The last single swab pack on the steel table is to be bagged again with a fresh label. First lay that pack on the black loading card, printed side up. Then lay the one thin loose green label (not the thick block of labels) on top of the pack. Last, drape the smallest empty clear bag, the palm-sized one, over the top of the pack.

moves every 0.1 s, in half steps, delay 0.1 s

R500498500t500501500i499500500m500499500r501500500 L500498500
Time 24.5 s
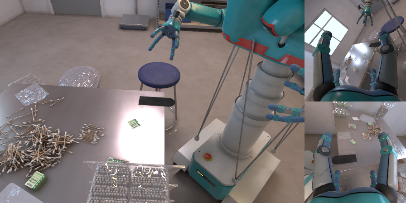C542 R516594436462550422431540560126t500427623i572500623m500572623r428500623e607578486 L585577340426507567567508574126t500573623i573500623m500427623r427500623e692590324

R496500493t500505500i495500500m500495500r505500500
R490502477
R481506461t500504500i496500500m500496500r504500500
R475510445t500503500i496500500m500496500r504500500
R467512430t500503500i496500500m500496500r504500500
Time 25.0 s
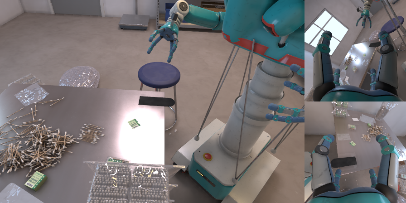C542 R512595428462550422431540560119t500434623i566500624m500566624r434500624e602583483 L585577340426507567567508574126t500573623i573500623m500427623r427500623e692590324

R459514416t500503500
R457516407511504501500t500503501i495500501m500495501r505500501e440550430
R458516406525508501500t500511502i483500502m500483502r517500502e438548413
R460514404533512500500t500502501i496500501m500496501r504500501
R458516406534512502500t500507500i489500500m500489500r511500500
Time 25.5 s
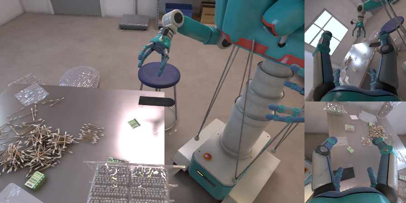C542 R501601403458561433434530569098t500442625i554500625m500554625r446500625e585595463 L585577340426507567567508574126t500573623i573500623m500427623r427500623e692590324

R457516407534512502500t500495498i510500498m500510498r490500498
R457514407535514500500t500495498
R457514407535514500500
R458514406534512502500i504500499m500504499r496500499
R457514404534512502500e431486406
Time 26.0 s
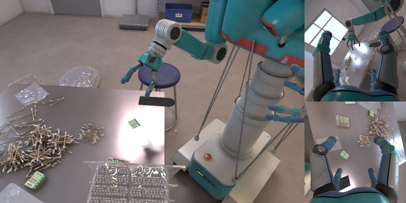C542 R489606378451578460442506581112t500437623i563500623m500563623r437500623e568598435 L585577340426507567567507574126t500573623i573500623m500427623r427500623e692590325

R458516406534512502500e424478415
R458516406534512502500e411470424
R455514406535512503500e412458420
R457514413534512502500e425446414
R463514417530510500500
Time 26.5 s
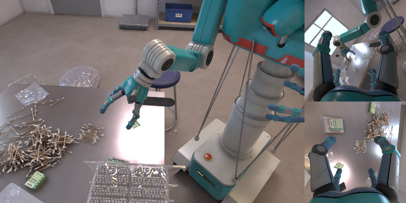C542 R476612351447585496453475585113t500437623i563500623m500563623r437500623e546588412 L585577340426507567567507574126t500573623i573500623m500427623r427500623e692590324

R467514422527510500500
R470512430523508501500
R473510441517504501500
R481508458508502500500
R489504472
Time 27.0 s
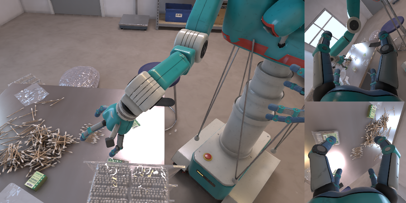C542 R469615336446583512458461582113t500437623i563500623m500563623r437500623e534567392 L585577340426507567567507574126t500573623i573500623m500427623r427500623e692590324

hold
hold
hold
R500498500
hold
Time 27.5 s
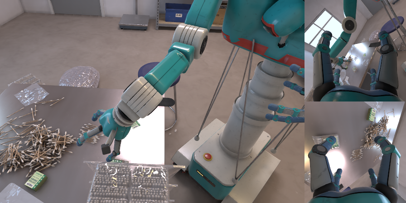C542 R469616334447584512458461582113t500437623i563500623m500563623r437500623e533565390 L585577340426507567567507574126t500573623i573500623m500427623r427500623e692590324

hold
hold
hold
R501496501
hold
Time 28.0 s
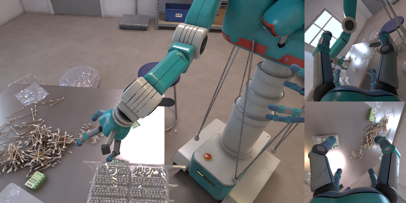C542 R469616334447584512458461582113t500437623i563500623m500563623r437500623e533565390 L585577340426507567567507574126t500573623i573500623m500427623r427500623e692590324

hold
hold
R501504501e500508500 L501504501e505502490
R501520501e503526497 L501520501e510508478
R501538501e506542497 L500536500e511520471
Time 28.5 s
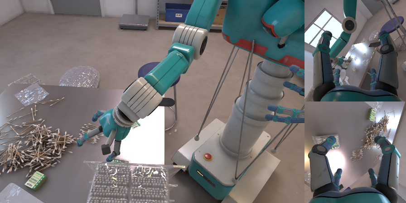C542 R469619334447584512458461582113t500437623i563500623m500563623r437500623e533568390 L585581340426508567567508574126t500573623i573500623m500427623r427500623e693591322

R503550500e506548495 L500546500501500499500e510526475
R501548499500500500500e506548495 L501546501e510528481
R500540500e504548496 L501542501e507530483
R500532500e506550497 L500536500e505530482
R501528501e507552496 L501530501e505530479
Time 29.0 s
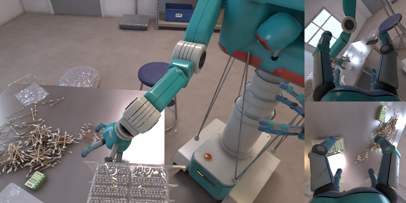C542 R469631334447584512458461582113t500437623i563500623m500563623r437500623e535581389 L585592340426508567567507574126t500573623i573500623m500427623r427500623e695598317

R500516500e509548495 L501518501499500501500e504526475
R500502500e507524496 Le502510482
hold
R500494500
hold
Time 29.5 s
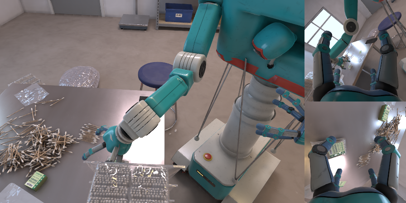C542 R469633334447584512458461582113t500437623i563500623m500563623r437500623e536587388 L585594340426508567567508574126t500573623i573500623m500427623r427500623e695601313

hold
R501500501
R500504500
R500508497500498500500
R499508496
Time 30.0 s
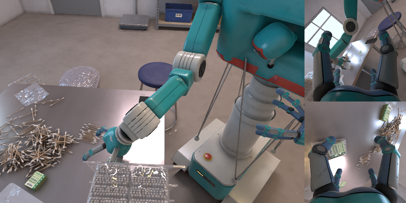C542 R469634333447584512457461581113t500437623i563500623m500563623r437500623e536586388 L585594340426508567567507574126t500573623i573500623m500427623r427500623e695601313

R500508497
R500508497
R500508497497498500500
R499508499
R500508500500500500500
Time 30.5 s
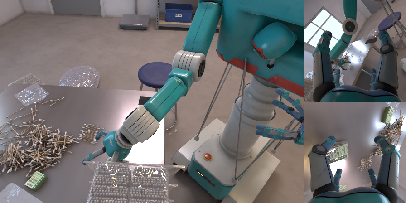C542 R469637333447584510456462582113t500437623i563500623m500563623r437500623e535586388 L585594340426508567567507574126t500573623i573500623m500427623r427500623e695601313

R500508500
R500508500
R500508500
R501508501
R501508501
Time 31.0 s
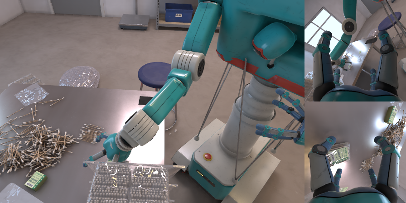C542 R468640333447584511456462581113t500437623i563500623m500563623r437500623e534585388 L585594340426508567567507574126t500573623i573500623m500427623r427500623e695601313

R500510500
R500508500
R501508501
R501510501
R500508500
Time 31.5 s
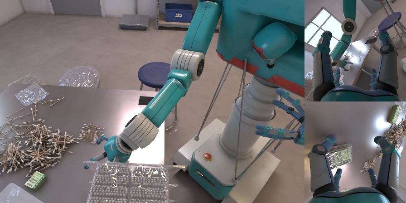C542 R468643333447584511456462581113t500437623i563500623m500563623r437500623e534585388 L585594340426508567567507574126t500573623i573500623m500427623r427500623e695601313

R500508500
R501498501
R501496501
hold
hold
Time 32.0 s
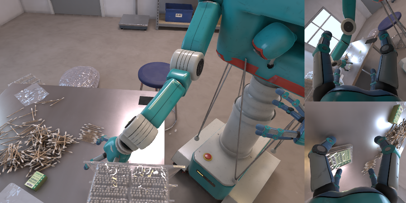C542 R468643333447584511456462581113t500437623i563500623m500563623r437500623e533584387 L585594340426508567567507574126t500573623i573500623m500427623r427500623e695601313

hold
hold
Rt500504500i498500500m500498500r503500500
R503494500t500514500i489500500m500489500r511500500
Ri488500500m500488500r512500500
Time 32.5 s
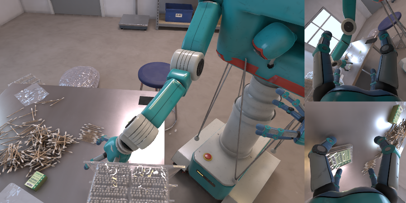C542 R469643333447584511456462581104t500442623i560500623m500560623r440500623e534585388 L585594340426508567567507574126t500573623i573500623m500427623r427500623e695601313

R503498500i489500500m500489500r512500500
R504500499i489500500m500489500r512500500
R504500499t500502500i488500500m500488500r512500500
R506498500t500493500i488500500m500488500r499500500
R506500500t500497501i499500500m500499500r502500500
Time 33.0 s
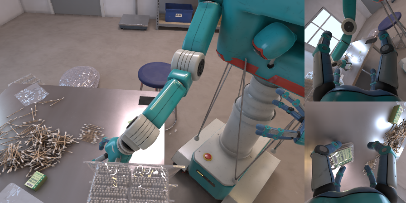C542 R470644332447584511456462581080t500447623i541500623m500541623r453500623e534585388 L585594340426508567567507574126t500573623i573500623m500427623r427500623e695601313

Rt500503500i497500499m500497499r507500499
R503498500t500512500i490500498m500490498r517500498
R503498500
Rt500511499i491500498m500491498r514500498
Ri495500499m500495499
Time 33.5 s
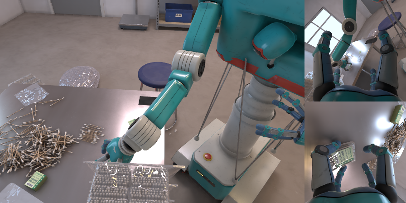C542 R470644332447584511456462581068t500449623i531500621m500531621r458500623e535585388 L585594340426508567567507574126t500573623i573500623m500427623r427500623e695601313

hold
R500494500
R500480500
R501466504
R506454516e507528523
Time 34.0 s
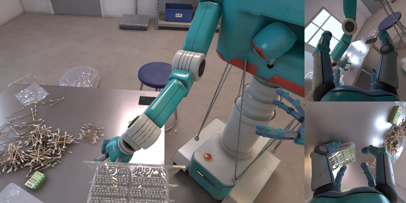C542 R470640332447584511456462582066t500449623i529500621m500529621r458500623e535586388 L585594340426508567567507574126t500573623i573500623m500427623r427500623e695601313

R514448533500498500500e515544535
R522456561500496500500e531562553
R531474585500496500500e540570569
R533490597501496501500e543568577
R534496598501496501500
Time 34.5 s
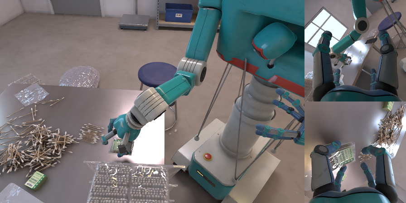C542 R477632353446584508453462580066t500449623i529500621m500529621r458500623e544602404 L585594340426508567567507574126t500573623i573500623m500427623r427500623e695601313

R536500600501496499500
R533500599501496499500
R533500597501496501500
R534500598501496501500e544530582
R534500601500496500500e544526584
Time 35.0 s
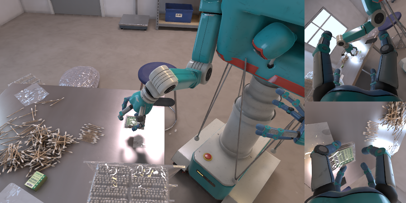C542 R486632377446584507450461578066t500449623i529500621m500529621r458500623e557614425 L585594340426507567567507574126t500573623i573500623m500427623r427500623e695601313

R533500599500496500500r513499498e547518582
R534500598500496500500r513499498e548512583
R533500597501496499500r513499498
R534504598501496499500r513498498
R533506597500496500500r513498498
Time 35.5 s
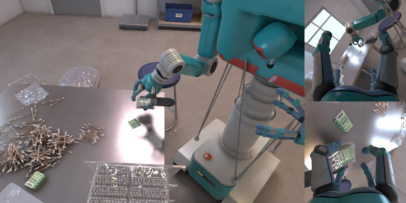C542 R495633404446584504446462575066t500449623i529500621m500529621r458500623e570616448 L585594340426508567567507574126t500573623i573500623m500427623r427500623e695601313

R527514581500496500500r513498498
R519522561r513498498e538486563
R511526533r513498498e523490541
R505526514r513498498
R501516501r513498498
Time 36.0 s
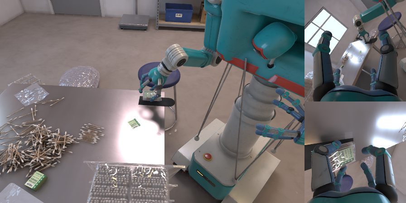C542 R499639418446584503445462574066t500449623i529500621m500529621r458500623e579614462 L585594340426508567567507574126t500573623i573500623m500427623r427500623e695601313

Rr513498498
Rr513498498
R500498500r513498498
Rr513498498
R500502500r513498498
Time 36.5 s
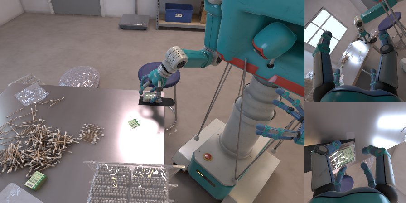C542 R499639418446584503445462574066t500449623i529500621m500529621r458500623e580614462 L585594340426508567567507574126t500573623i573500623m500427623r427500623e695601313

R500508500r513498498
R500510500501498501500r513498498
R500508500r513498498
R500508500r513497498
R500508500r513497498
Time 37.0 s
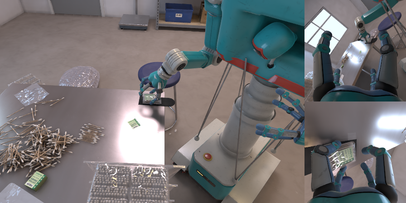C542 R499642418445584503445461574066t500449623i529500621m500529621r458500623e580613463 L585594340426508567567507574126t500573623i573500623m500427623r427500623e695601313

R501508499r513497498
R500508500r513497498
R500496500r513497498
Rr514497498
Rr514497498
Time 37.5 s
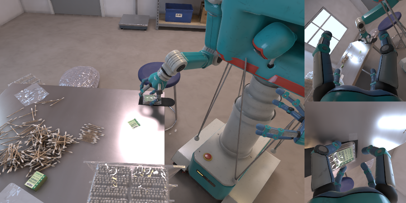C542 R499643418445584503445461574066t500450623i529500621m500529621r457500623e580613463 L585594340426508567567507574126t500573623i573500623m500427623r427500623e695601313

Rr513497498
Rr513497498
Rr513497498
Rt500507500r510498499
Rt500502500r503499500
Rt500499500i501500500m500501500r499500500
Rt500498500i502500500m500502500r498500500
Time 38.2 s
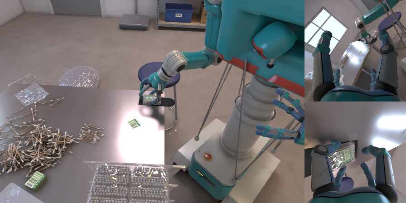C542 R499643417445584503445461574067t500448623i529500621m500529621r456500623e580613463 L585594340426508567567507574126t500573623i573500623m500427623r427500623e695601313

Rt500497500i504500500m500504500r497500500
Rt500496500i505500500m500505500r496500500
Rt500488500i522500502m500522502r488500500
Rt500490500i525500502m500525502r487500500
Rt500496500r491500500
Ri511500500m500511500
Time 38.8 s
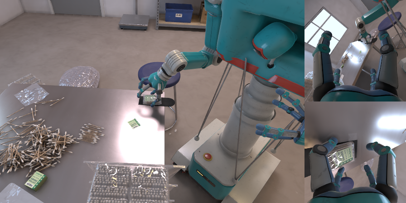C542 R499643417445584503445461574099t500439623i551500623m500551623r444500623e580613463 L585594340426508567567507574126t500573623i573500623m500427623r427500623e695601313

Rt500499500
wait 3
Rt500499499
R501498501
R501496501
R500494500t500499500
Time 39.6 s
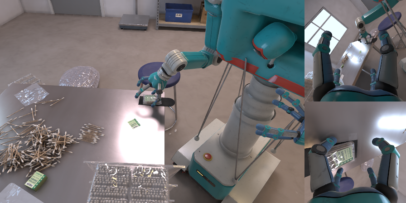C542 R499643418445584503445461574106t500438622i558500623m500558623r442500623e581613463 L585594340426508567567507574126t500573623i573500623m500427623r427500623e695601313

Rt500501501
Rt500504501
hold
hold
R501490501
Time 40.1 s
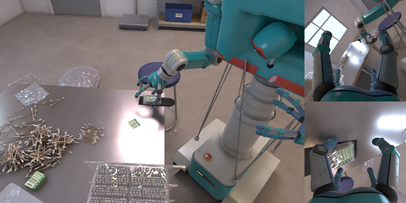C542 R499642417445584503445461574103t500441623i558500623m500558623r442500623e580613462 L585594340426508567567507574126t500573623i573500623m500427623r427500623e695601313

R501480501
R500468500
R499460496t500504500i496500500m500496500r503500500
R495462486t500512500i489500500m500489500r511500500
R491468475499502501500i488500500m500488500r511500500
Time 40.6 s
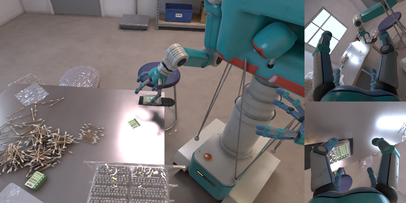C542 R498634415445583503445461574089t500449623i551500623m500552623r448500623e578614459 L585594340426508567567507574126t500573623i573500623m500427623r427500623e695601313

R488482465t500508500i489500500m500489500r511500500
R485492460497500500500t500505500i488500500m500488500r512500500e473508470
R485498457497500500500t500504500i488500500m500488500r512500500e475506472
R487500458499500501500t500505500i488500500m500488500r512500500e479504471
R485500457499500501500t500508500i488500500m500488500r512500500e482504468
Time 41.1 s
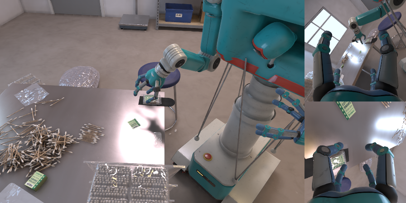C542 R495633404445583502446462575064t500458623i535500623m500535623r464500624e572616451 L585594340426508567567507574126t500573623i573500623m500427623r427500623e695601313

R484502458497500503500t500512500i487500500m500487500r513500500e482504468
R487502458t500512500i488500500m500488500r513500500e482502468
R487500458t500513500i494500500m500494500r506500500e480500469
R487500458499500501500t500510499i497500499m500497499r503500499e480498469
R487502458t500504498i492500497m500492497r508500497e482498471
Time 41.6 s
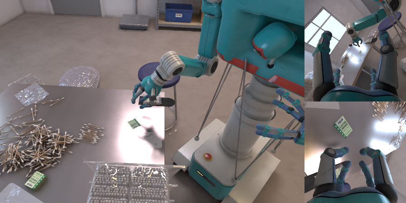C542 R491634394444583501446462575035t500474623i523500623m500523623r477500623e567616442 L585594340426508567567508574126t500573623i573500623m500427623r427500623e695601313

R487506458497500500500t500503500i498500500m500498500r503500500e483498472
R487512461496502501500t500502499i498500499m500498499r503500499
R488522465t500505499i495500498m500495498r505500498
R490526471499500501500t500502501i501500501m500501501r499500501
R491526478t500500501i499500500m500499500r501500500
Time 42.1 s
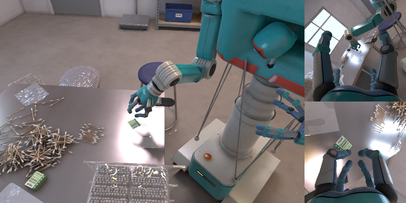C542 R488639384443582500447463577025t500479622i517500621m500517621r483500622e563616435 L585594340426508567567507574126t500573623i573500623m500427623r427500623e695601313

R494522484499500501500t500503499i494500498m500494498r506500498
R498516489t500501500i502500501m500502501r498500501
R499510493
R499504496t500499501
Ri503500501m500503501
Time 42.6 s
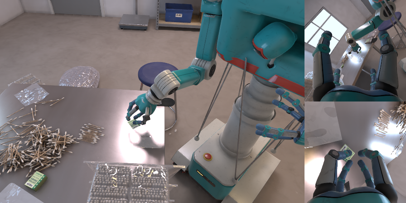C542 R487644381443582499447464577027t500480623i520500623m500520623r480500623e563616434 L585594340426508567567507574126t500573623i573500623m500427623r427500623e695601313

hold
R501498501r499500500
hold
R497500503
R494504503
R491506502
R491504502
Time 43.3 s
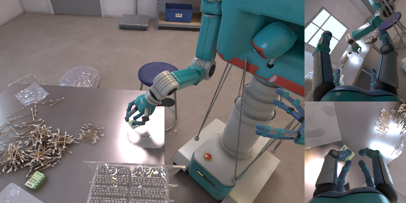C542 R485645381443582499447464577028t500479623i521500623m500521623r479500623e562616434 L585594340426508567567507574126t500573623i573500623m500427623r427500623e695601313

R491504502
R494506503
R499508501
R501508501
R501506501
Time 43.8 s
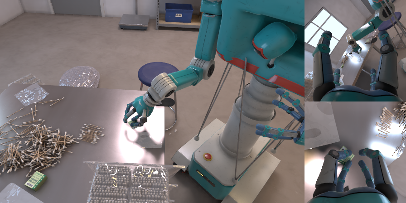C542 R484647381443582499447464577028t500479623i521500623m500521623r480500623e562616434 L585594340426508567567507574126t500573623i573500623m500427623r427500623e695601313

R500506500
R500498500
Rt500499501
Rr497500501
Rt500499500
hold
Rr497500501
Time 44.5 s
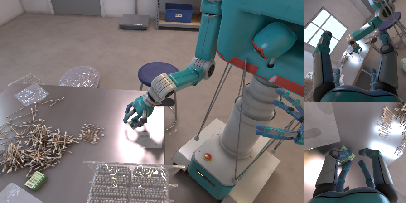C542 R484647381443582499447464577028t500479623i521500623m500521623r480500623e562616434 L585594340426508567567507574126t500573623i573500623m500427623r427500623e695601313

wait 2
R501500501
R504500502
R508500500500498500500r496500501
R518500500500496500500r496500502
R527500500500494500500
R535500500500492500500
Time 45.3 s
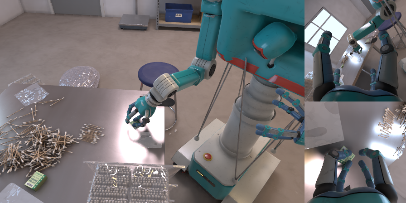C542 R489647381442582498445463575028t500479623i521500623m500521623r481500623e564616436 L585594340426508567567507574126t500573623i573500623m500427623r427500623e695601313

R544502501500490500500r495500502
R548502500500490500500
R550500501500490500500r494500502
R548500500500490500500
R547502501500488500500r493500502
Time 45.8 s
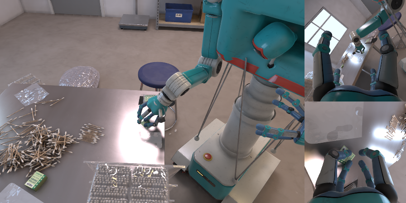C542 R500647381443582493439463570028t500479623i521500623m500521623r481500623e573616441 L585594340426508567567507574126t500573623i573500623m500427623r427500623e695601313

R547502501500488500500
R547502501500490500500
R543500499500492500500r492500502
R535500500499492499500
R527502500499494499500
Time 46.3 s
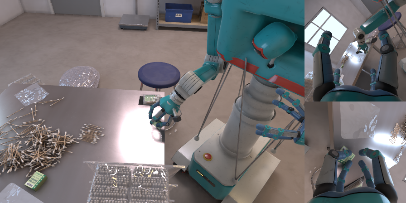C542 R511647381443581487433464564028t500479623i521500623m500521623r480500623e581615447 L585594340426507567567507574126t500573623i573500623m500427623r427500623e695601313

R520502501500496500500
R511500501r492500503
hold
R501502501
R501502501
R500498500
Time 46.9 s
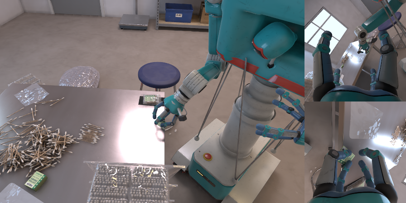C542 R514647381444581486432463563028t500479623i521500623m500521623r480500623e583614448 L585594340426508567567507574126t500573623i573500623m500427623r427500623e695601313

R500494500r492500503
R501490501
R505486503501502507500
R511482501501504516500r497500500
R520484498500508524500r504500498
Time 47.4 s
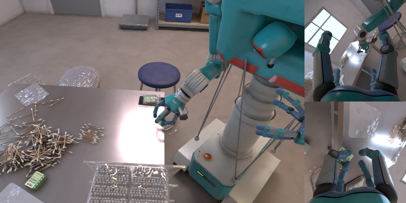C542 R515644381437577488436458564028t500479623i521500623m500521623r473500625e585614448 L585594340426508567567507574126t500573623i573500623m500427623r427500623e695601313

R531488499501510528500r506500498
R538494498501510531500
R538498498501510534500r503500499e515494519
R538502498501510534500e493502519
R537506499501510534500e492502510
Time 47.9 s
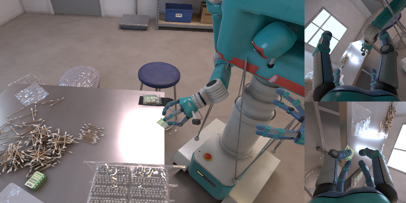C542 R525643381416555496458441569028t500479623i521500623m500521623r478500623e590612452 L585594340426508567567507574126t500573623i573500623m500427623r427500623e695601313

R531516499501510534500e495502497
R521524500501510534500
R510530499500510533500
R501530499500510530500
R492524500502506520500
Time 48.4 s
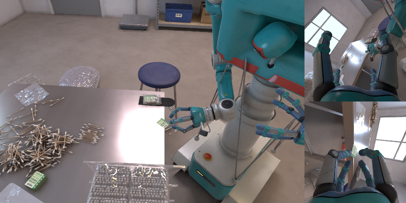C542 R528649381404529503482432571028t500479623i521500623m500521623r479500623e587613448 L585594340426508567567507574126t500573623i573500623m500427623r427500623e695601313

R482514500501502507500
R479506503
R481502503
R490498501
hold
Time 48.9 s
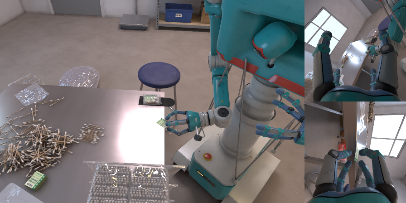C542 R524651381404526504485431571028t500479623i521500623m500521623r479500623e584614446 L585594340426508567567507574126t500573623i573500623m500427623r427500623e695601313

hold
Rt500502500i497500500m500497500r503500500
Rt500504500i495500500m500495500r505500500
Rt500504500i495500500m500495500r505500500
Rt500504500i494500500m500494500r505500500
Rt500504500i494500500m500494500r505500500
Rt500504500i494500500m500494500r505500500
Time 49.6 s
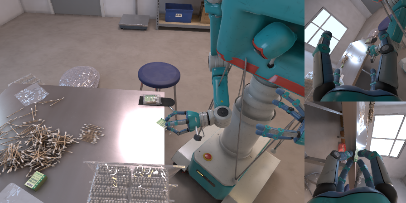C542 R524651381404526504484431571016t500485623i514500624m500514624r485500623e584614447 L585594340426508567567507574126t500573623i573500623m500427623r427500623e695601313

Rt500504500i494500499m500494499r506500499
Rt500505500r506500499
Rt500505500r504500500
Rt500502499i495500498m500495498r504500498
Rt500502499i494500498m500494498r504500498
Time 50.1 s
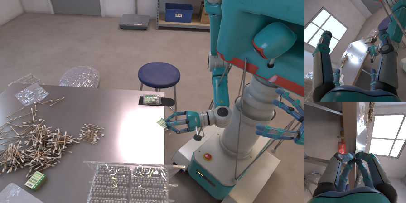C542 R524651381404526504484431571004t500491623i508500623m500509623r491500623e584614447 L585594340426508567567507574126t500573623i573500623m500427623r427500623e695601313

Rr504500498
hold
hold
hold
R499496501
hold
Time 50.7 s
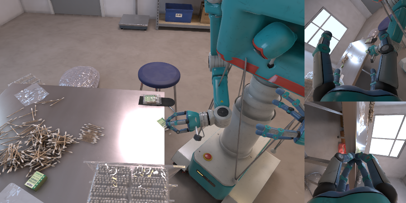C542 R524651381404526504484431571004t500491623i507500623m500508623r491500623e584614447 L585594340426508567567507574126t500573623i573500623m500427623r427500623e695601313

R500496500
R500494500
R503492500
R503490500
R501484501
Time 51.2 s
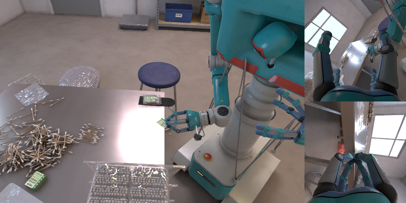C542 R524650381404526504484431571003t500491623i507500623m500508623r491500623e584614447 L585594340426508567567507574126t500573623i573500623m500427623r427500623e695601313

R499478501
R496476501
R496478501
R497486500
hold
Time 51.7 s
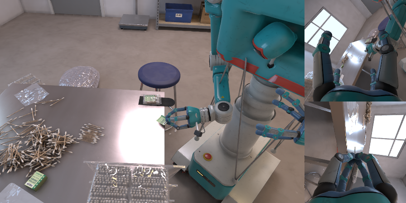C542 R523645382404526504484431571003t500491623i507500623m500508623r491500623e585614448 L585594340426508567567507574126t500573623i573500623m500427623r427500623e695601313

hold
hold
R498488510499496499500
R495478518500490497500
R493470531500482494500
R489464542500476492500
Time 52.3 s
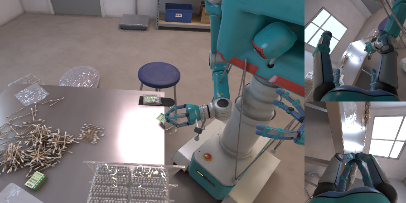C542 R522642384404528499479432570003t500491623i507500623m500508623r491500623e585613456 L585594340426508567567507574126t500573623i573500623m500427623r427500623e695601313

R484462557501470489500
R479466570502466487500
R475476577502466487500
R475488579501466489500e445446630
R473498581501464489500
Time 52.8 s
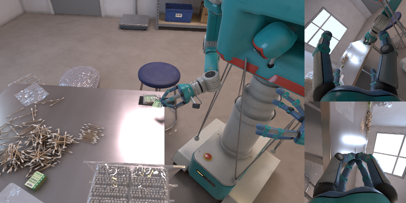C542 R517635401412539472452435559003t500491623i507500623m500508623r491500623e578603489 L585594340426507567567507574126t500573623i573500623m500427623r427500623e695601313

R473506578501464489500
R482514564501472489500m500495498
R490520549500480492500
R494524535500488497500
R497524524t500502499e497486511
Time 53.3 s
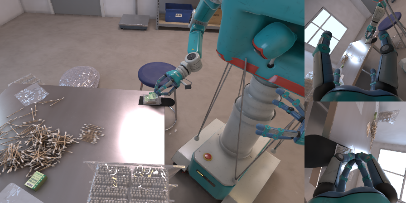C542 R512638417427547450433440544003t500491623i507500623m500507623r491500623e565586509 L585594340426507567567507574126t500573623i573500623m500427623r427500623e695601313

R499516514
R500506506
Rt500499500i500500499m500500499r501500499
R499494499t500493500i508500500m500508500r494500500
R497492497t500489500i513500500m500513500r489500500
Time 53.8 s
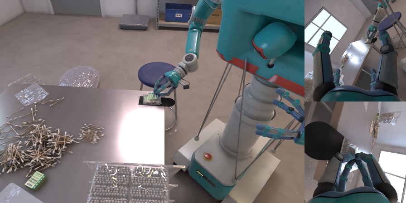C542 R512642420427546450432440543004t500490623i508500623m500508623r491500623e565586510 L585594340426508567567507574126t500573623i573500623m500427623r427500623e695601313

R496492498t500490500i513500500m500513500r489500500
R497492500m500508500
R499492499
R499494499
hold
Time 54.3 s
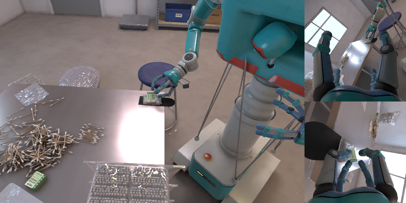C542 R511640419427546450433440543028t500479623i521500622m500520623r479500623e564586510 L585594340426508567567507574126t500573623i573500623m500427623r427500623e695601313

hold
hold
R505498503
R508498506
R514496509
R516494509
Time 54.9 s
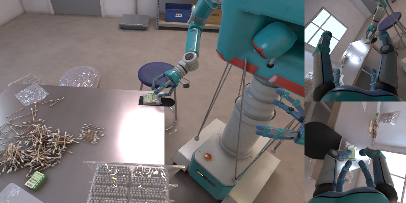C542 R513640420427546450433440543028t500479623i521500623m500521623r479500623e566585511 L585594340426508567567507574126t500573623i573500623m500427623r427500623e695601313

R522486510501500499500
R523478501500502497500
R511482474502508493500
R495488440503514489500e478560452
R482492414505518485500e466588420
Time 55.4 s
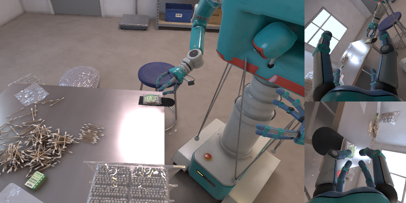C542 R517637417427550454432442545028t500479623i521500623m500521623r479500623e567589507 L585594340426508567567508574126t500573623i573500623m500427623r427500623e695601313

R476496401507520481500e469600391
R475496394507522478500e472596370
R473496392507522478500e472582355
R475496394505520479500e475564350
R475498394505520479500e477548346
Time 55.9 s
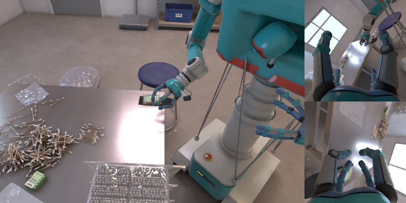C542 R510637390430565471432452555028t500479623i521500623m500521623r479500623e560612471 L585594340426508567567508574126t500573623i573500623m500427623r427500623e695601313

R476504395505522479500e477530346
R477510400505522479500e478512356
R483516416505518482500
R491522433504514486500
R495520453502508493500
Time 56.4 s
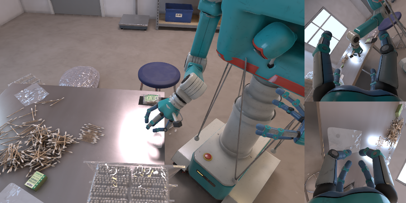C542 R505641364439579487435461565028t500479623i521500623m500521623r479500623e555615436 L585594340426508567567507574126t500573623i573500623m500427623r427500623e695601313

R496512469
R498506486
hold
R500498500
hold
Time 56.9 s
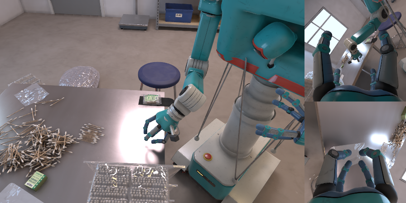C542 R504644358441580489436461567028t500479623i521500623m500521623r479500623e555615432 L585594340426508567567507574126t500573623i573500623m500427623r427500623e695601313

hold
R499500501
R494504503
R491506502
R494506500
R497508500
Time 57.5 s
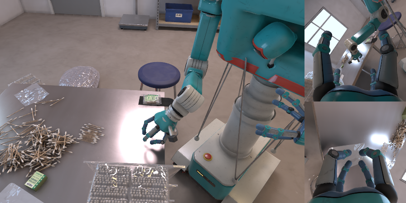C542 R503645358441580489436462567028t500479623i521500623m500521623r479500623e554615432 L585594340426508567567507574126t500573623i573500623m500427623r427500623e695601313

R500508500501500499500
R501506501
R500506500
R500508500
R500496500t500502499i497500499m500496498r502500499
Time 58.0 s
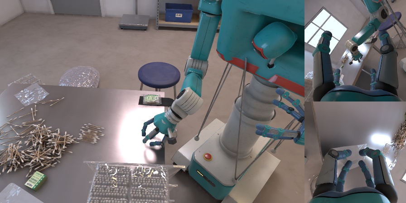C542 R503647358441580489436461566027t500480622i521500623m500521623r481500622e554615432 L585594340426508567567508574126t500573623i573500623m500427623r427500623e695601313

Rm500496499
hold
Rr501500500
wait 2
R501498501t500498501i502500501m500504501r497500501
R501500501
R501502501r497500501
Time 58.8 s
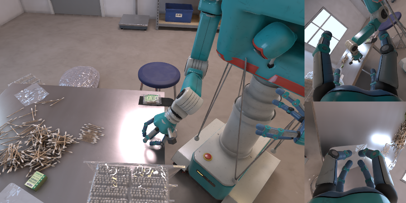C542 R503647358441580489436462566026t500480622i520500622m500519623r480500622e554615432 L585594340426508567567507574126t500573623i573500623m500427623r427500623e695601313

R504502502i501500501r499500501
R510504505
R522502510t500499501r498500502
R530502513500500500500r496500502
R535502515
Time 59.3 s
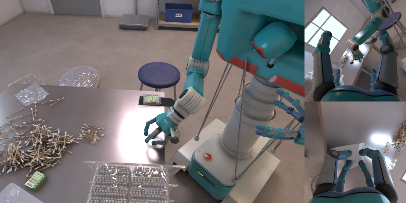C542 R507647360441580489436461566026t500481622i521500623m500521623r482500622e557615434 L585594340426508567567507574126t500573623i573500623m500427623r427500623e695601313

R533502516r495500502
R528502513499500499500t500497502r494500503
R521502508
R512502505500500500500t500497501r493500502
Rt500496501r492500502
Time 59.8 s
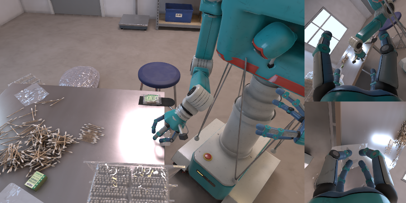C542 R513647362441580488436462567027t500480623i521500623m500521623r482500623e562616437 L585594340426508567567507574126t500573623i573500623m500427623r427500623e695601313

hold
Rr492500502
Rr492500502
Rr491500502
hold
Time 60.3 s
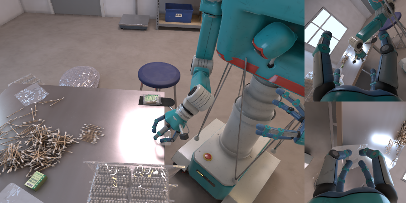C542 R513647362440579488436462567028t500479623i521500623m500521623r480500622e562616437 L585594340426508567567507574126t500573623i573500623m500427623r427500623e695601313

Rr491500503
hold
hold
Rt500497501r491500503
hold
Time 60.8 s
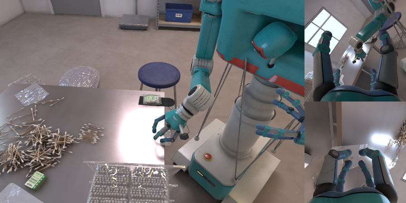C542 R513647362440580488436462567028t500479623i521500623m500521623r480500623e562616437 L585594340426508567567507574126t500573623i573500623m500427623r427500623e695601313

hold
hold
hold
Rr490500504
hold
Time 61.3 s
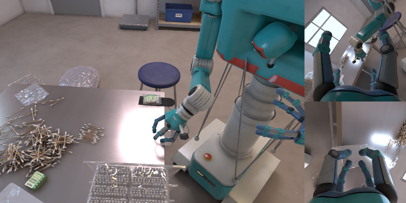C542 R513647362440580488436462567028t500479623i521500623m500521623r480500623e562616437 L585594340426508567567507574126t500573623i573500623m500427623r427500623e695601313

hold
Rt500498500r490500503
hold
Rt500499500
hold
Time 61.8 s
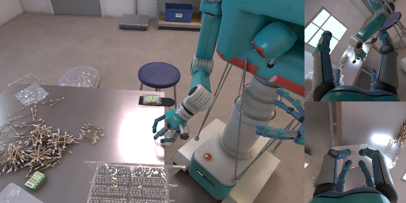C542 R513647362440580489436462567030t500477623i521500623m500521623r480500623e562616437 L585594340426508567567507574126t500573623i573500623m500427623r427500623e695601313

hold
Rr489500503
Rt500501500
hold
hold
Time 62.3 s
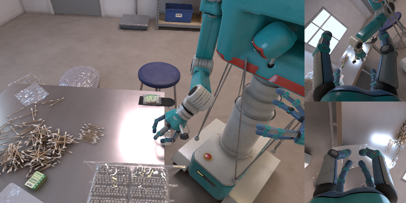C542 R513647362441580489436462567029t500478623i521500623m500521623r480500623e562616437 L585594340426508567567507574126t500573623i573500623m500427623r427500623e695601313

Rt500501500
Rr489500502
hold
Rr488500503
hold
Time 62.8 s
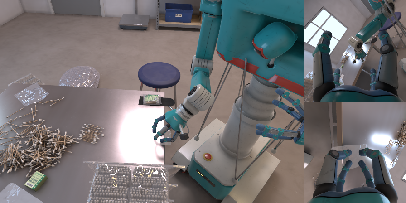C542 R513647362441580489436462567028t500479623i521500623m500521623r480500623e562616437 L585594340426508567567507574126t500573623i573500623m500427623r427500623e695601313

hold
hold
hold
hold
hold
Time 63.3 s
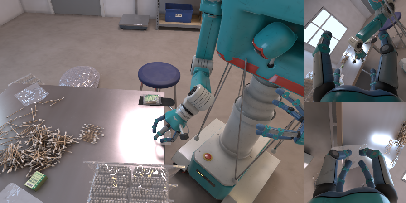C542 R513647362440580489436462567028t500479623i521500623m500521623r479500623e562616437 L585594340426508567567507574126t500573623i573500623m500427623r427500623e695601313

hold
hold
hold
Rr488500504
hold
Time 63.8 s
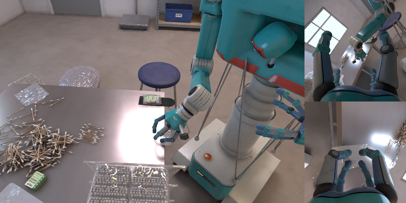C542 R513647362440580489436462567028t500479623i521500623m500521623r479500623e562616437 L585594340426508567567507574126t500573623i573500623m500427623r427500623e695601313

hold
hold
hold
hold
hold
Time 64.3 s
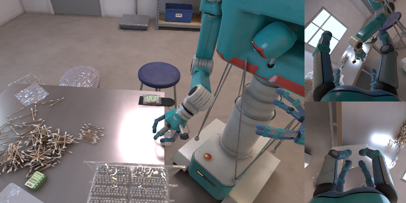C542 R513647362440580489436462567028t500479623i521500623m500521623r479500623e562616437 L585594340426508567567507574126t500573623i573500623m500427623r427500623e695601313

hold
hold
hold
hold
hold
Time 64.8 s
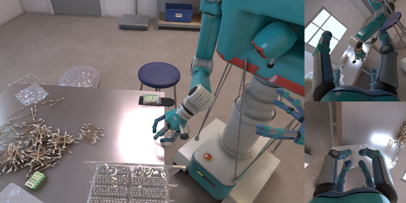C542 R513647362441580489436462567028t500479623i521500623m500521623r479500623e562616437 L585594340426507567567507574126t500573623i573500623m500427623r427500623e695601313

hold
hold
hold
Rr488500503
hold
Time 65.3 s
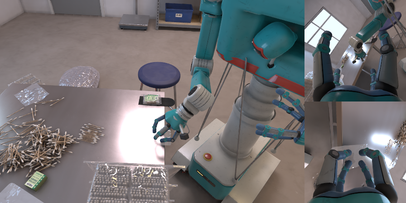C542 R513647362441580489436462567028t500479623i521500623m500521623r479500623e562616437 L585594340426508567567507574126t500573623i573500623m500427623r427500623e695601313

hold
hold
hold
hold
hold
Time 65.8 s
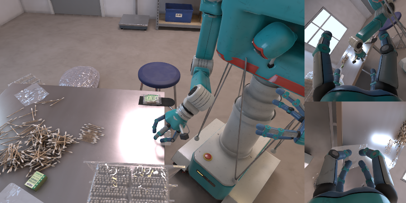C542 R513647362441580489436462567028t500479623i521500623m500521623r479500623e562616437 L585594340426508567567507574126t500573623i573500623m500427623r427500623e695601313

hold
hold
hold
Rr487500503
hold
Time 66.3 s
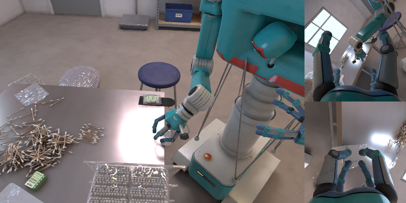C542 R513647362441580489436462567028t500479623i521500623m500521623r479500623e562616437 L585594340426508567567507574126t500573623i573500623m500427623r427500623e695601313

hold
hold
hold
hold
hold
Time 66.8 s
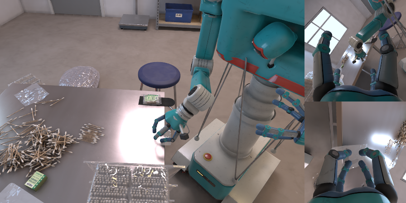C542 R513647362440580488436462567028t500479623i521500623m500521623r479500623e562616437 L585594340426508567567507574126t500573623i573500623m500427623r427500623e695601313

hold
hold
hold
hold
Rr488500504
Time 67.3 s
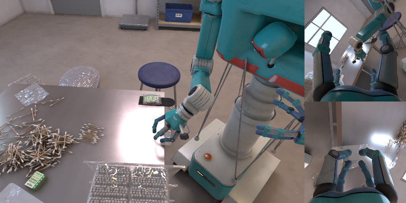C542 R513647362440580488436462567028t500479623i521500623m500521623r479500623e562616437 L585594340426508567567507574126t500573623i573500623m500427623r427500623e695601313

hold
hold
hold
hold
Rr488500503
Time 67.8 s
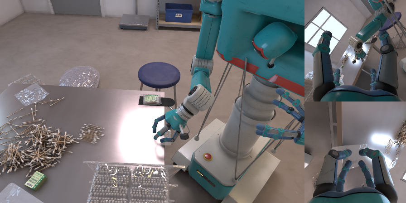C542 R513647362441580489436462567028t500479623i521500623m500521623r479500623e562616437 L585594340426508567567508574126t500573623i573500623m500427623r427500623e695601313

hold
hold
hold
hold
R500498500
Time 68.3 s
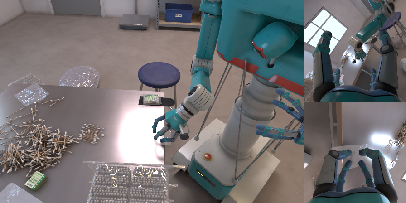C542 R513647362441580489436462567028t500479623i521500623m500521623r479500623e562616437 L585594340426507567567508574126t500573623i573500623m500427623r427500623e695601313

R501494501
R500492503
R505490503500502508500r493500502
R513486502500502518500r496500501
R527486503501504526500r499500500
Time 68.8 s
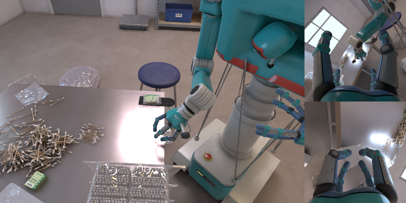C542 R515644363434574490440456567028t500479623i521500623m500521623r469500626e563616437 L585594340426508567567507574126t500573623i573500623m500427623r427500623e695601313

R535490503500504530500r507500498
R541496504501504531500r509500497
R542500505501504531500
R542504505500504533500
R538510503500504533500
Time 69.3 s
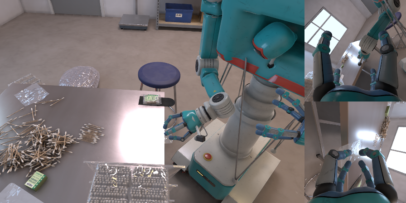C542 R525644364415551493458441569028t500479623i521500623m500521623r478500623e569616440 L585594340426508567567507574126t500573623i573500623m500427623r427500623e695601313

R528520502500506533500r501500500
R517528501501506531500r501500500
R506532500501504528500
R494530500501502526500
R484520501501502516500
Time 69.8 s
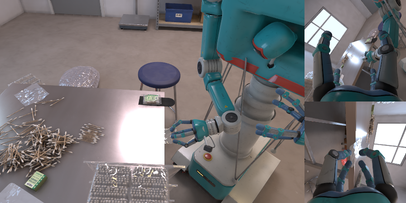C542 R527651364404528497477432570028t500479623i521500623m500521623r479500623e570615435 L585594340426508567567507574126t500573623i573500623m500427623r427500623e695601313

R479508503
R480502502
R484498501
R490498501
hold
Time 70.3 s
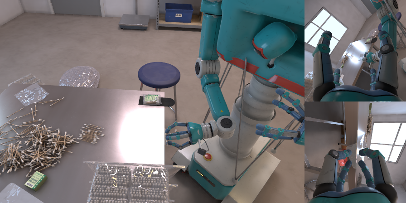C542 R523652365404526497479431570028t500479623i521500623m500521623r479500623e567616434 L585594340426508567567507574126t500573623i573500623m500427623r427500623e695601313

hold
hold
hold
R503498500
R506496500
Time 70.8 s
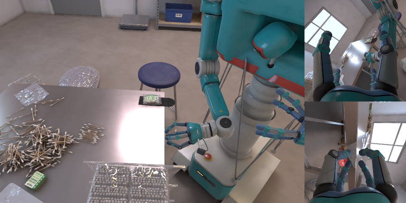C542 R523652365404526497479431570028t500479623i521500623m500521623r479500623e567616434 L585594340426508567567507574126t500573623i573500623m500427623r427500623e695601313

R506494500
R510494499
R513494499
R514496501
R514498501
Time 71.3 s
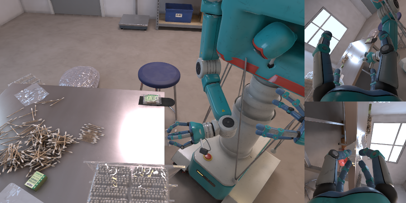C542 R525651364404526497479432570028t500479623i521500623m500521623r479500623e569615434 L585594340426508567567507574126t500573623i573500623m500427623r427500623e695601313

R513500499
R510500499
hold
hold
hold
R504494502
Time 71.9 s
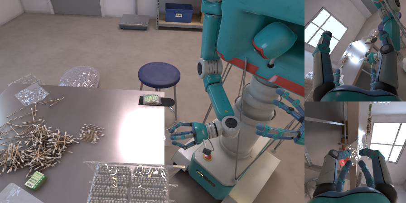C542 R528652364404526497479431570028t500479623i521500623m500521623r479500623e570615434 L585594340426508567567507574126t500573623i573500623m500427623r427500623e695601313

R507492502499498501500t500496500i504500500m500504500r496500500
R510494505500494506500
R508498509498488510500m500504500e485504522
R508500512498480515500
R508498512498476518500
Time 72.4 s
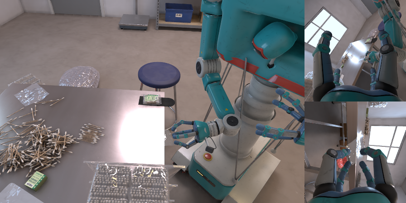C542 R530651366403519488478431569036t500475623i525500623m500525623r475500623e568616439 L585594340426508567567507574126t500573623i573500623m500427623r427500623e695601313

R508498512498480515500
R507500507498486513500
R504500504498492507500
hold
hold
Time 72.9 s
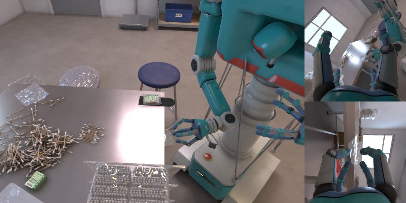C542 R531651367403510476476430567036t500475623i525500623m500525623r475500623e565616443 L585594340426508567567507574126t500573623i573500623m500427623r427500623e695601313

hold
R500502500
R500508500
R499512501
R496512501501498499500
R490506498502496496500
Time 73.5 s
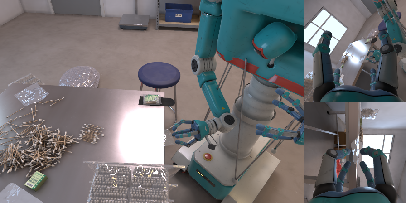C542 R531653367404511476476430567036t500475623i525500623m500525623r475500623e565616443 L585594340426508567567507574126t500573623i573500623m500427623r427500623e695601313

R483500496502496496500
R480494496502496496500
R482492498502496496500
R487492498502496496500
R490492498
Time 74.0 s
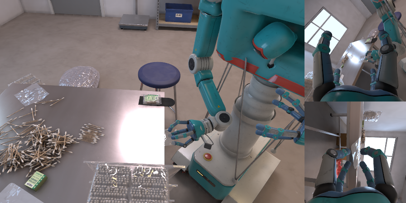C542 R526653366405515473470430565036t500475623i525500623m500525623r475500623e561616445 L585594340426508567567507574126t500573623i573500623m500427623r427500623e695601313

R496494498501498499500
hold
hold
R500498500t500505500i495500500m500496500r504500500
Rr505500500
Rt500505500i495500500m500496500r505500500
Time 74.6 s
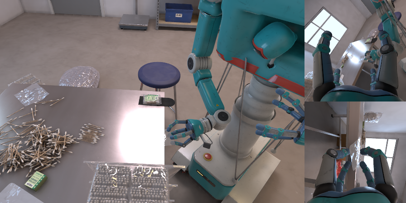C542 R525653366405516472469430564031t500479623i522500623m500523623r477500623e561616446 L585594340426508567567507574126t500573623i573500623m500427623r427500623e695601313

Rt500505500i494500500m500495500r505500500
Rt500505500i494500500r505500500
Rt500505500i494500500m500495500r506500500
Rt500505500i494500500m500495500r506500500
Rt500505500i494500500m500495500r506500500
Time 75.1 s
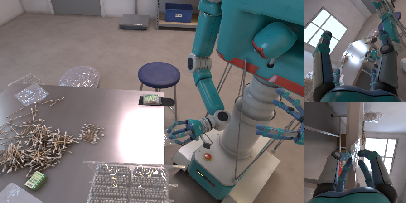C542 R525653366405516472469430564019t500485623i515500624m500518623r484500624e561616446 L585594340426508567567507574126t500573623i573500623m500427623r427500623e695601313

Rt500505500i494500500m500495500r506500500
Rt500504500m500495500r505500500
Ri497500499m500495500
Rt500502499i496500498m500497499r504500498
Rt500504498i493500497m500496498r506500497
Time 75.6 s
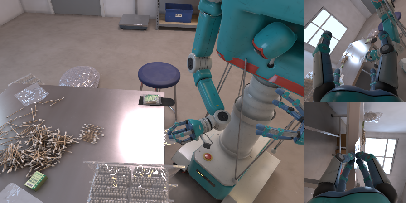C542 R525653366405516472469430564006t500491624i509500624m500510623r491500624e561616446 L585594340426508567567507574126t500573623i573500623m500427623r427500623e695601313

hold
R500496500
hold
hold
R501496501
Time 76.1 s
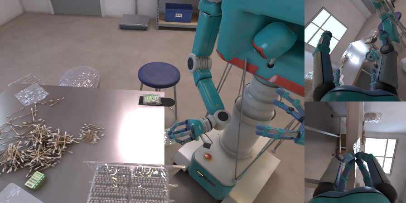C542 R525652366405516472469430564006t500491624i509500624m500510623r492500623e561616446 L585594340426508567567507574126t500573623i573500623m500427623r427500623e695601313

R501494501
hold
R500496500
R500494500
hold
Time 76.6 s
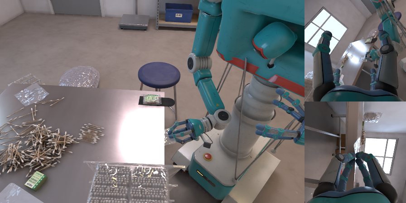C542 R526652366405516472469430564006t500491624i509500624m500510623r492500623e561616446 L585594340426508567567507574126t500573623i573500623m500427623r427500623e695601313

R499496501
R499494501
R501490501
R503488500
R501482501
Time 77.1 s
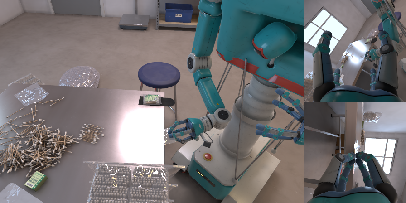C542 R526650366405516472469430564006t500491624i509500624m500510623r492500623e561616447 L585594340426508567567507574126t500573623i573500623m500427623r427500623e695601313

R499476501
R497470500
R497468500
R497472500
R496478498
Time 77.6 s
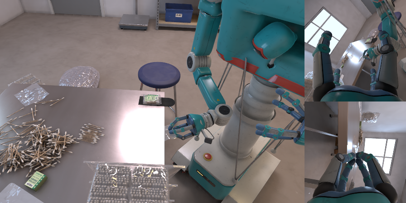C542 R525644366405516472469430564006t500491624i509500624m500510623r492500623e560616449 L585594340426508567567507574126t500573623i573500623m500427623r427500623e695601313

R497486500
hold
hold
R501498499
hold
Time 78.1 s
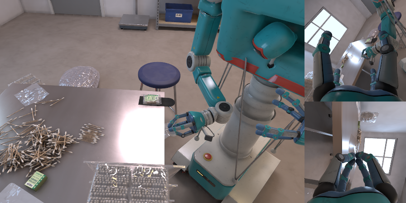C542 R524642366405516472469430564006t500491624i509500624m500510623r492500623e560616449 L585594340426508567567507574126t500573623i573500623m500427623r427500623e695601313

hold
hold
hold
hold
hold
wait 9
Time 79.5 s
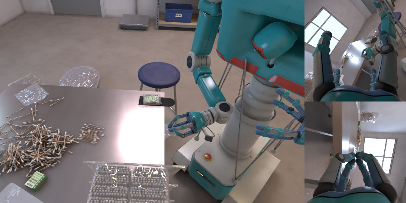C542 R525642366405516472469430564006t500491624i509500624m500510623r492500623e560616449 L585594340426508567567507574126t500573623i573500623m500427623r427500623e695601313

hold
hold
hold
hold
hold
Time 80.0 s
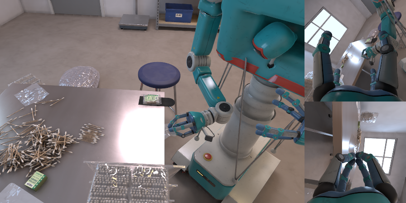C542 R525642366405516472469430564006t500491624i509500624m500510623r492500623e560616449 L585594340426508567567507574126t500573623i573500623m500427623r427500623e695601313

hold
hold
hold
hold
hold
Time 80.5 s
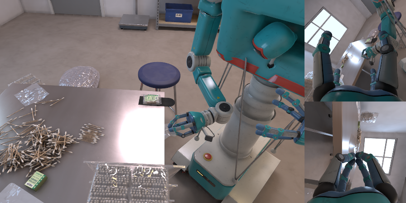C542 R525642366405516472469430564006t500491624i509500624m500510623r492500623e560616449 L585594340426508567567507574126t500573623i573500623m500427623r427500623e695601313

hold
hold
R498488510500502500500
R499478520501504499500
R498468531501506499500
R496462541501510499500e501498531
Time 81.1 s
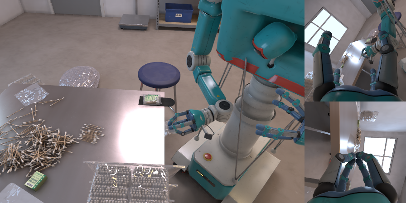C542 R524638370405517474470429564006t500491624i509500624m500510623r492500623e561616453 L585594340426508567567507574126t500573623i573500623m500427623r427500623e695601313

R491462559503512497500e501496543
R490466573504514496500e503492554
R486478580504514499500
R483488583504514499500
R483494583506514497500
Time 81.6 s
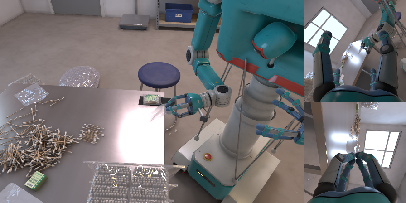C542 R521631387403519485476428565006t500491624i509500624m500510623r492500623e561614467 L585594340426508567567508574126t500573623i573500623m500427623r427500623e695601313

R484496584504514496500
R483496585503514497500
R484498581504514499500e498478555
R486504569504512499500
R491510556503510497500
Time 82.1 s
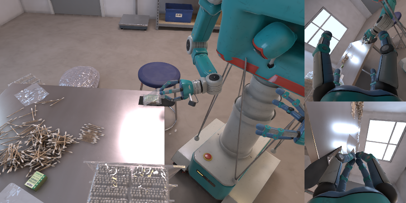C542 R516631410403522499482425564006t500491624i509500624m500510623r492500623e562608482 L585594340426507567567507574126t500573623i573500623m500427623r427500623e695601313

R498520534501508499500
R503528516501508499500
R508530506501506499500
R511530501
R513526499
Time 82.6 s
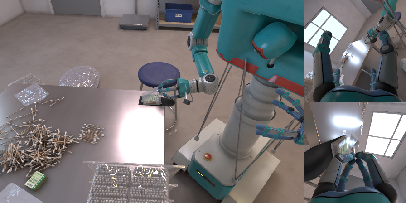C542 R517638416403524505485425564006t500491624i509500624m500510623r492500623e565608483 L585594340426508567567507574126t500573623i573500623m500427623r427500623e695601313

R513522499
R511518501
R510512499
R506506500
hold
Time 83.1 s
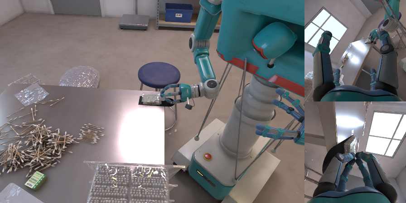C542 R520643416403524505485425564006t500491624i509500624m500510623r492500623e566608482 L585594340426508567567507574126t500573623i573500623m500427623r427500623e695601313

hold
hold
hold
hold
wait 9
R499494499499500493500e493498504
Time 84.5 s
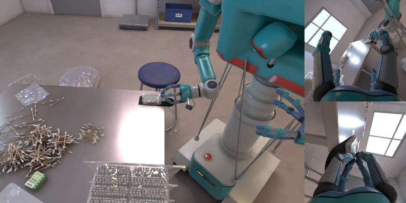C542 R520643416403524505485425564006t500491624i509500624m500510623r492500623e566608482 L585594340426508567567507574126t500573623i573500623m500427623r427500623e695601313

R497492500497500484500t500502499i496500498m500499499r502500499
R497492500494500478500t500496500i503500499m500504500r495500500
R499494501493500477500t500490499i510500499m500509500r489500500
R497496503491498478500t500489500i512500500m500510501r488500501
R497498503491498478500i510500500r491500500
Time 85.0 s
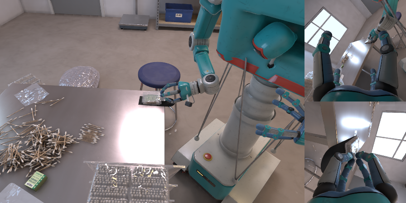C542 R519642416408540504473431567017t500485623i514500623m500515623r486500623e565606485 L585594340426508567567507574126t500573623i573500623m500427623r427500623e695601313

R499500501490498480500i505500500r495500500
R499502501491498481500
R497506503492498485500
R499508501495498488500
R500508500496498493500e488496505
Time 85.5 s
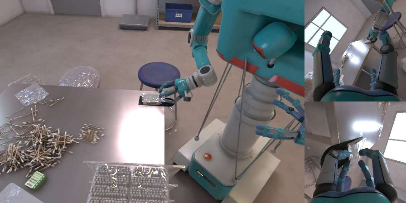C542 R519644417416555498461442572028t500479623i521500623m500521623r479500623e564604489 L585594340426508567567507574126t500573623i573500623m500427623r427500623e695601313

R500508500499498496500
R499504501500498497500
R500500500
R500500500
hold
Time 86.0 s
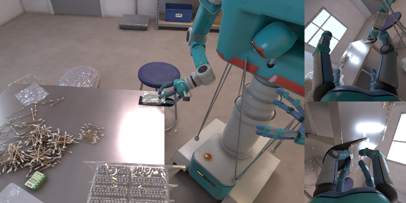C542 R519646417418558497458444572028t500479623i521500623m500521623r480500623e563604489 L585594340426508567567507574126t500573623i573500623m500427623r427500623e695601313

Rr498500501
R506500500
R513498499
R518498500
R520498501r497500501
R517498501
R511498501
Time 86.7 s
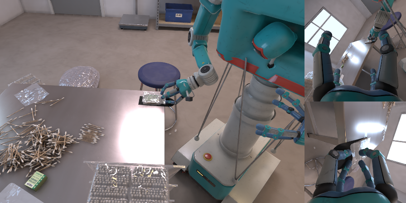C542 R523645417418558497458444572028t500479623i521500623m500521623r479500623e566604490 L585594340426508567567507574126t500573623i573500623m500427623r427500623e695601313

hold
hold
hold
hold
R510498499
R517496498r498500500e503502497
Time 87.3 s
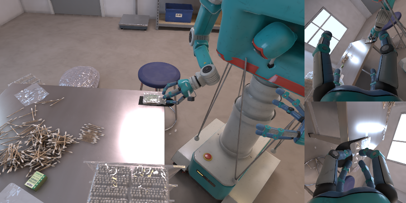C542 R524645417418557497458444572028t500479623i521500623m500521623r479500623e567604490 L585594340426508567567507574126t500573623i573500623m500427623r427500623e695601313

R513496499e476502497
Rr499500500e448502496
Rr501500500e434500492
Rt500498500i502500500m500502500r499500500e434500489
R509490498500498497500t500489500i511500500m500511500r491500500e447500489
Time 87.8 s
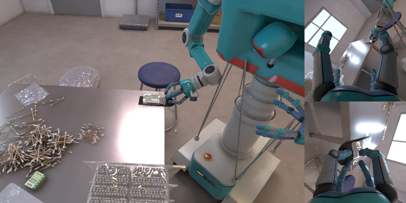C542 R526645417418557496458444572029t500479623i521500623m500521623r478500623e554604488 L585594340426508567567508574126t500573623i573500623m500427623r427500623e695601313

R522480491502494493500t500482500i518500500m500518500r483500500e472500490
R529468482505490490500i516500500e493504490
R533458471505486488500e501510483
R521450454505484485500e495516470
R503446441504482483500e484522452
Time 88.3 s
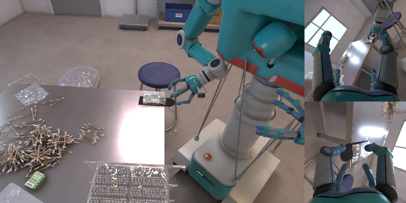C542 R533636410425566490445447565064t500461623i539500623m500538624r462500623e550606483 L585594340426508567567508574126t500573623i573500623m500427623r427500623e695601313

R489446434504482483500e475524439
R485446433505480482500e482524432
R485452438505482485500e502522436
R489460448505486488500e516522443
R491470463502490490500e517516453
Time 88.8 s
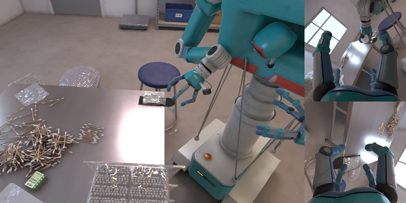C542 R530624393438577482428454552064t500461623i539500623m500539624r461500623e549612466 L585594340426508567567508574126t500573623i573500623m500427623r427500623e695601313

R494478476500492494500e512510468
R496488487500496497500e508506482
R500494494e505502493
hold
hold
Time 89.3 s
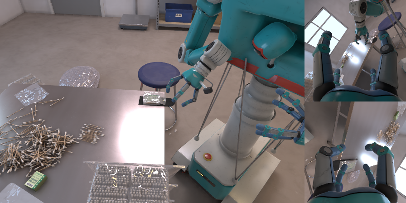C542 R529621389442579480425456549064t500461623i539500623m500539624r461500623e551614462 L585594340426508567567508574126t500573623i573500623m500427623r427500623e695601313

hold
hold
hold
hold
hold
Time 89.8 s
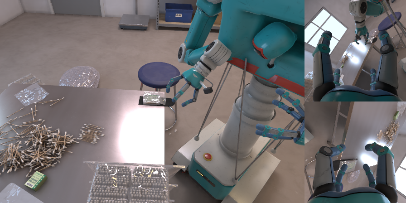C542 R529621389441579480425456549064t500461623i539500623m500539624r461500623e550614462 L585594340426508567567507574126t500573623i573500623m500427623r427500623e695601313

hold
hold
hold
hold
hold
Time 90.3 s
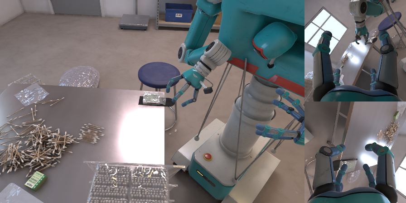C542 R529621389441579480425456549064t500461623i539500623m500539624r461500623e550614462 L585594340426508567567507574126t500573623i573500623m500427623r427500623e695601313

done
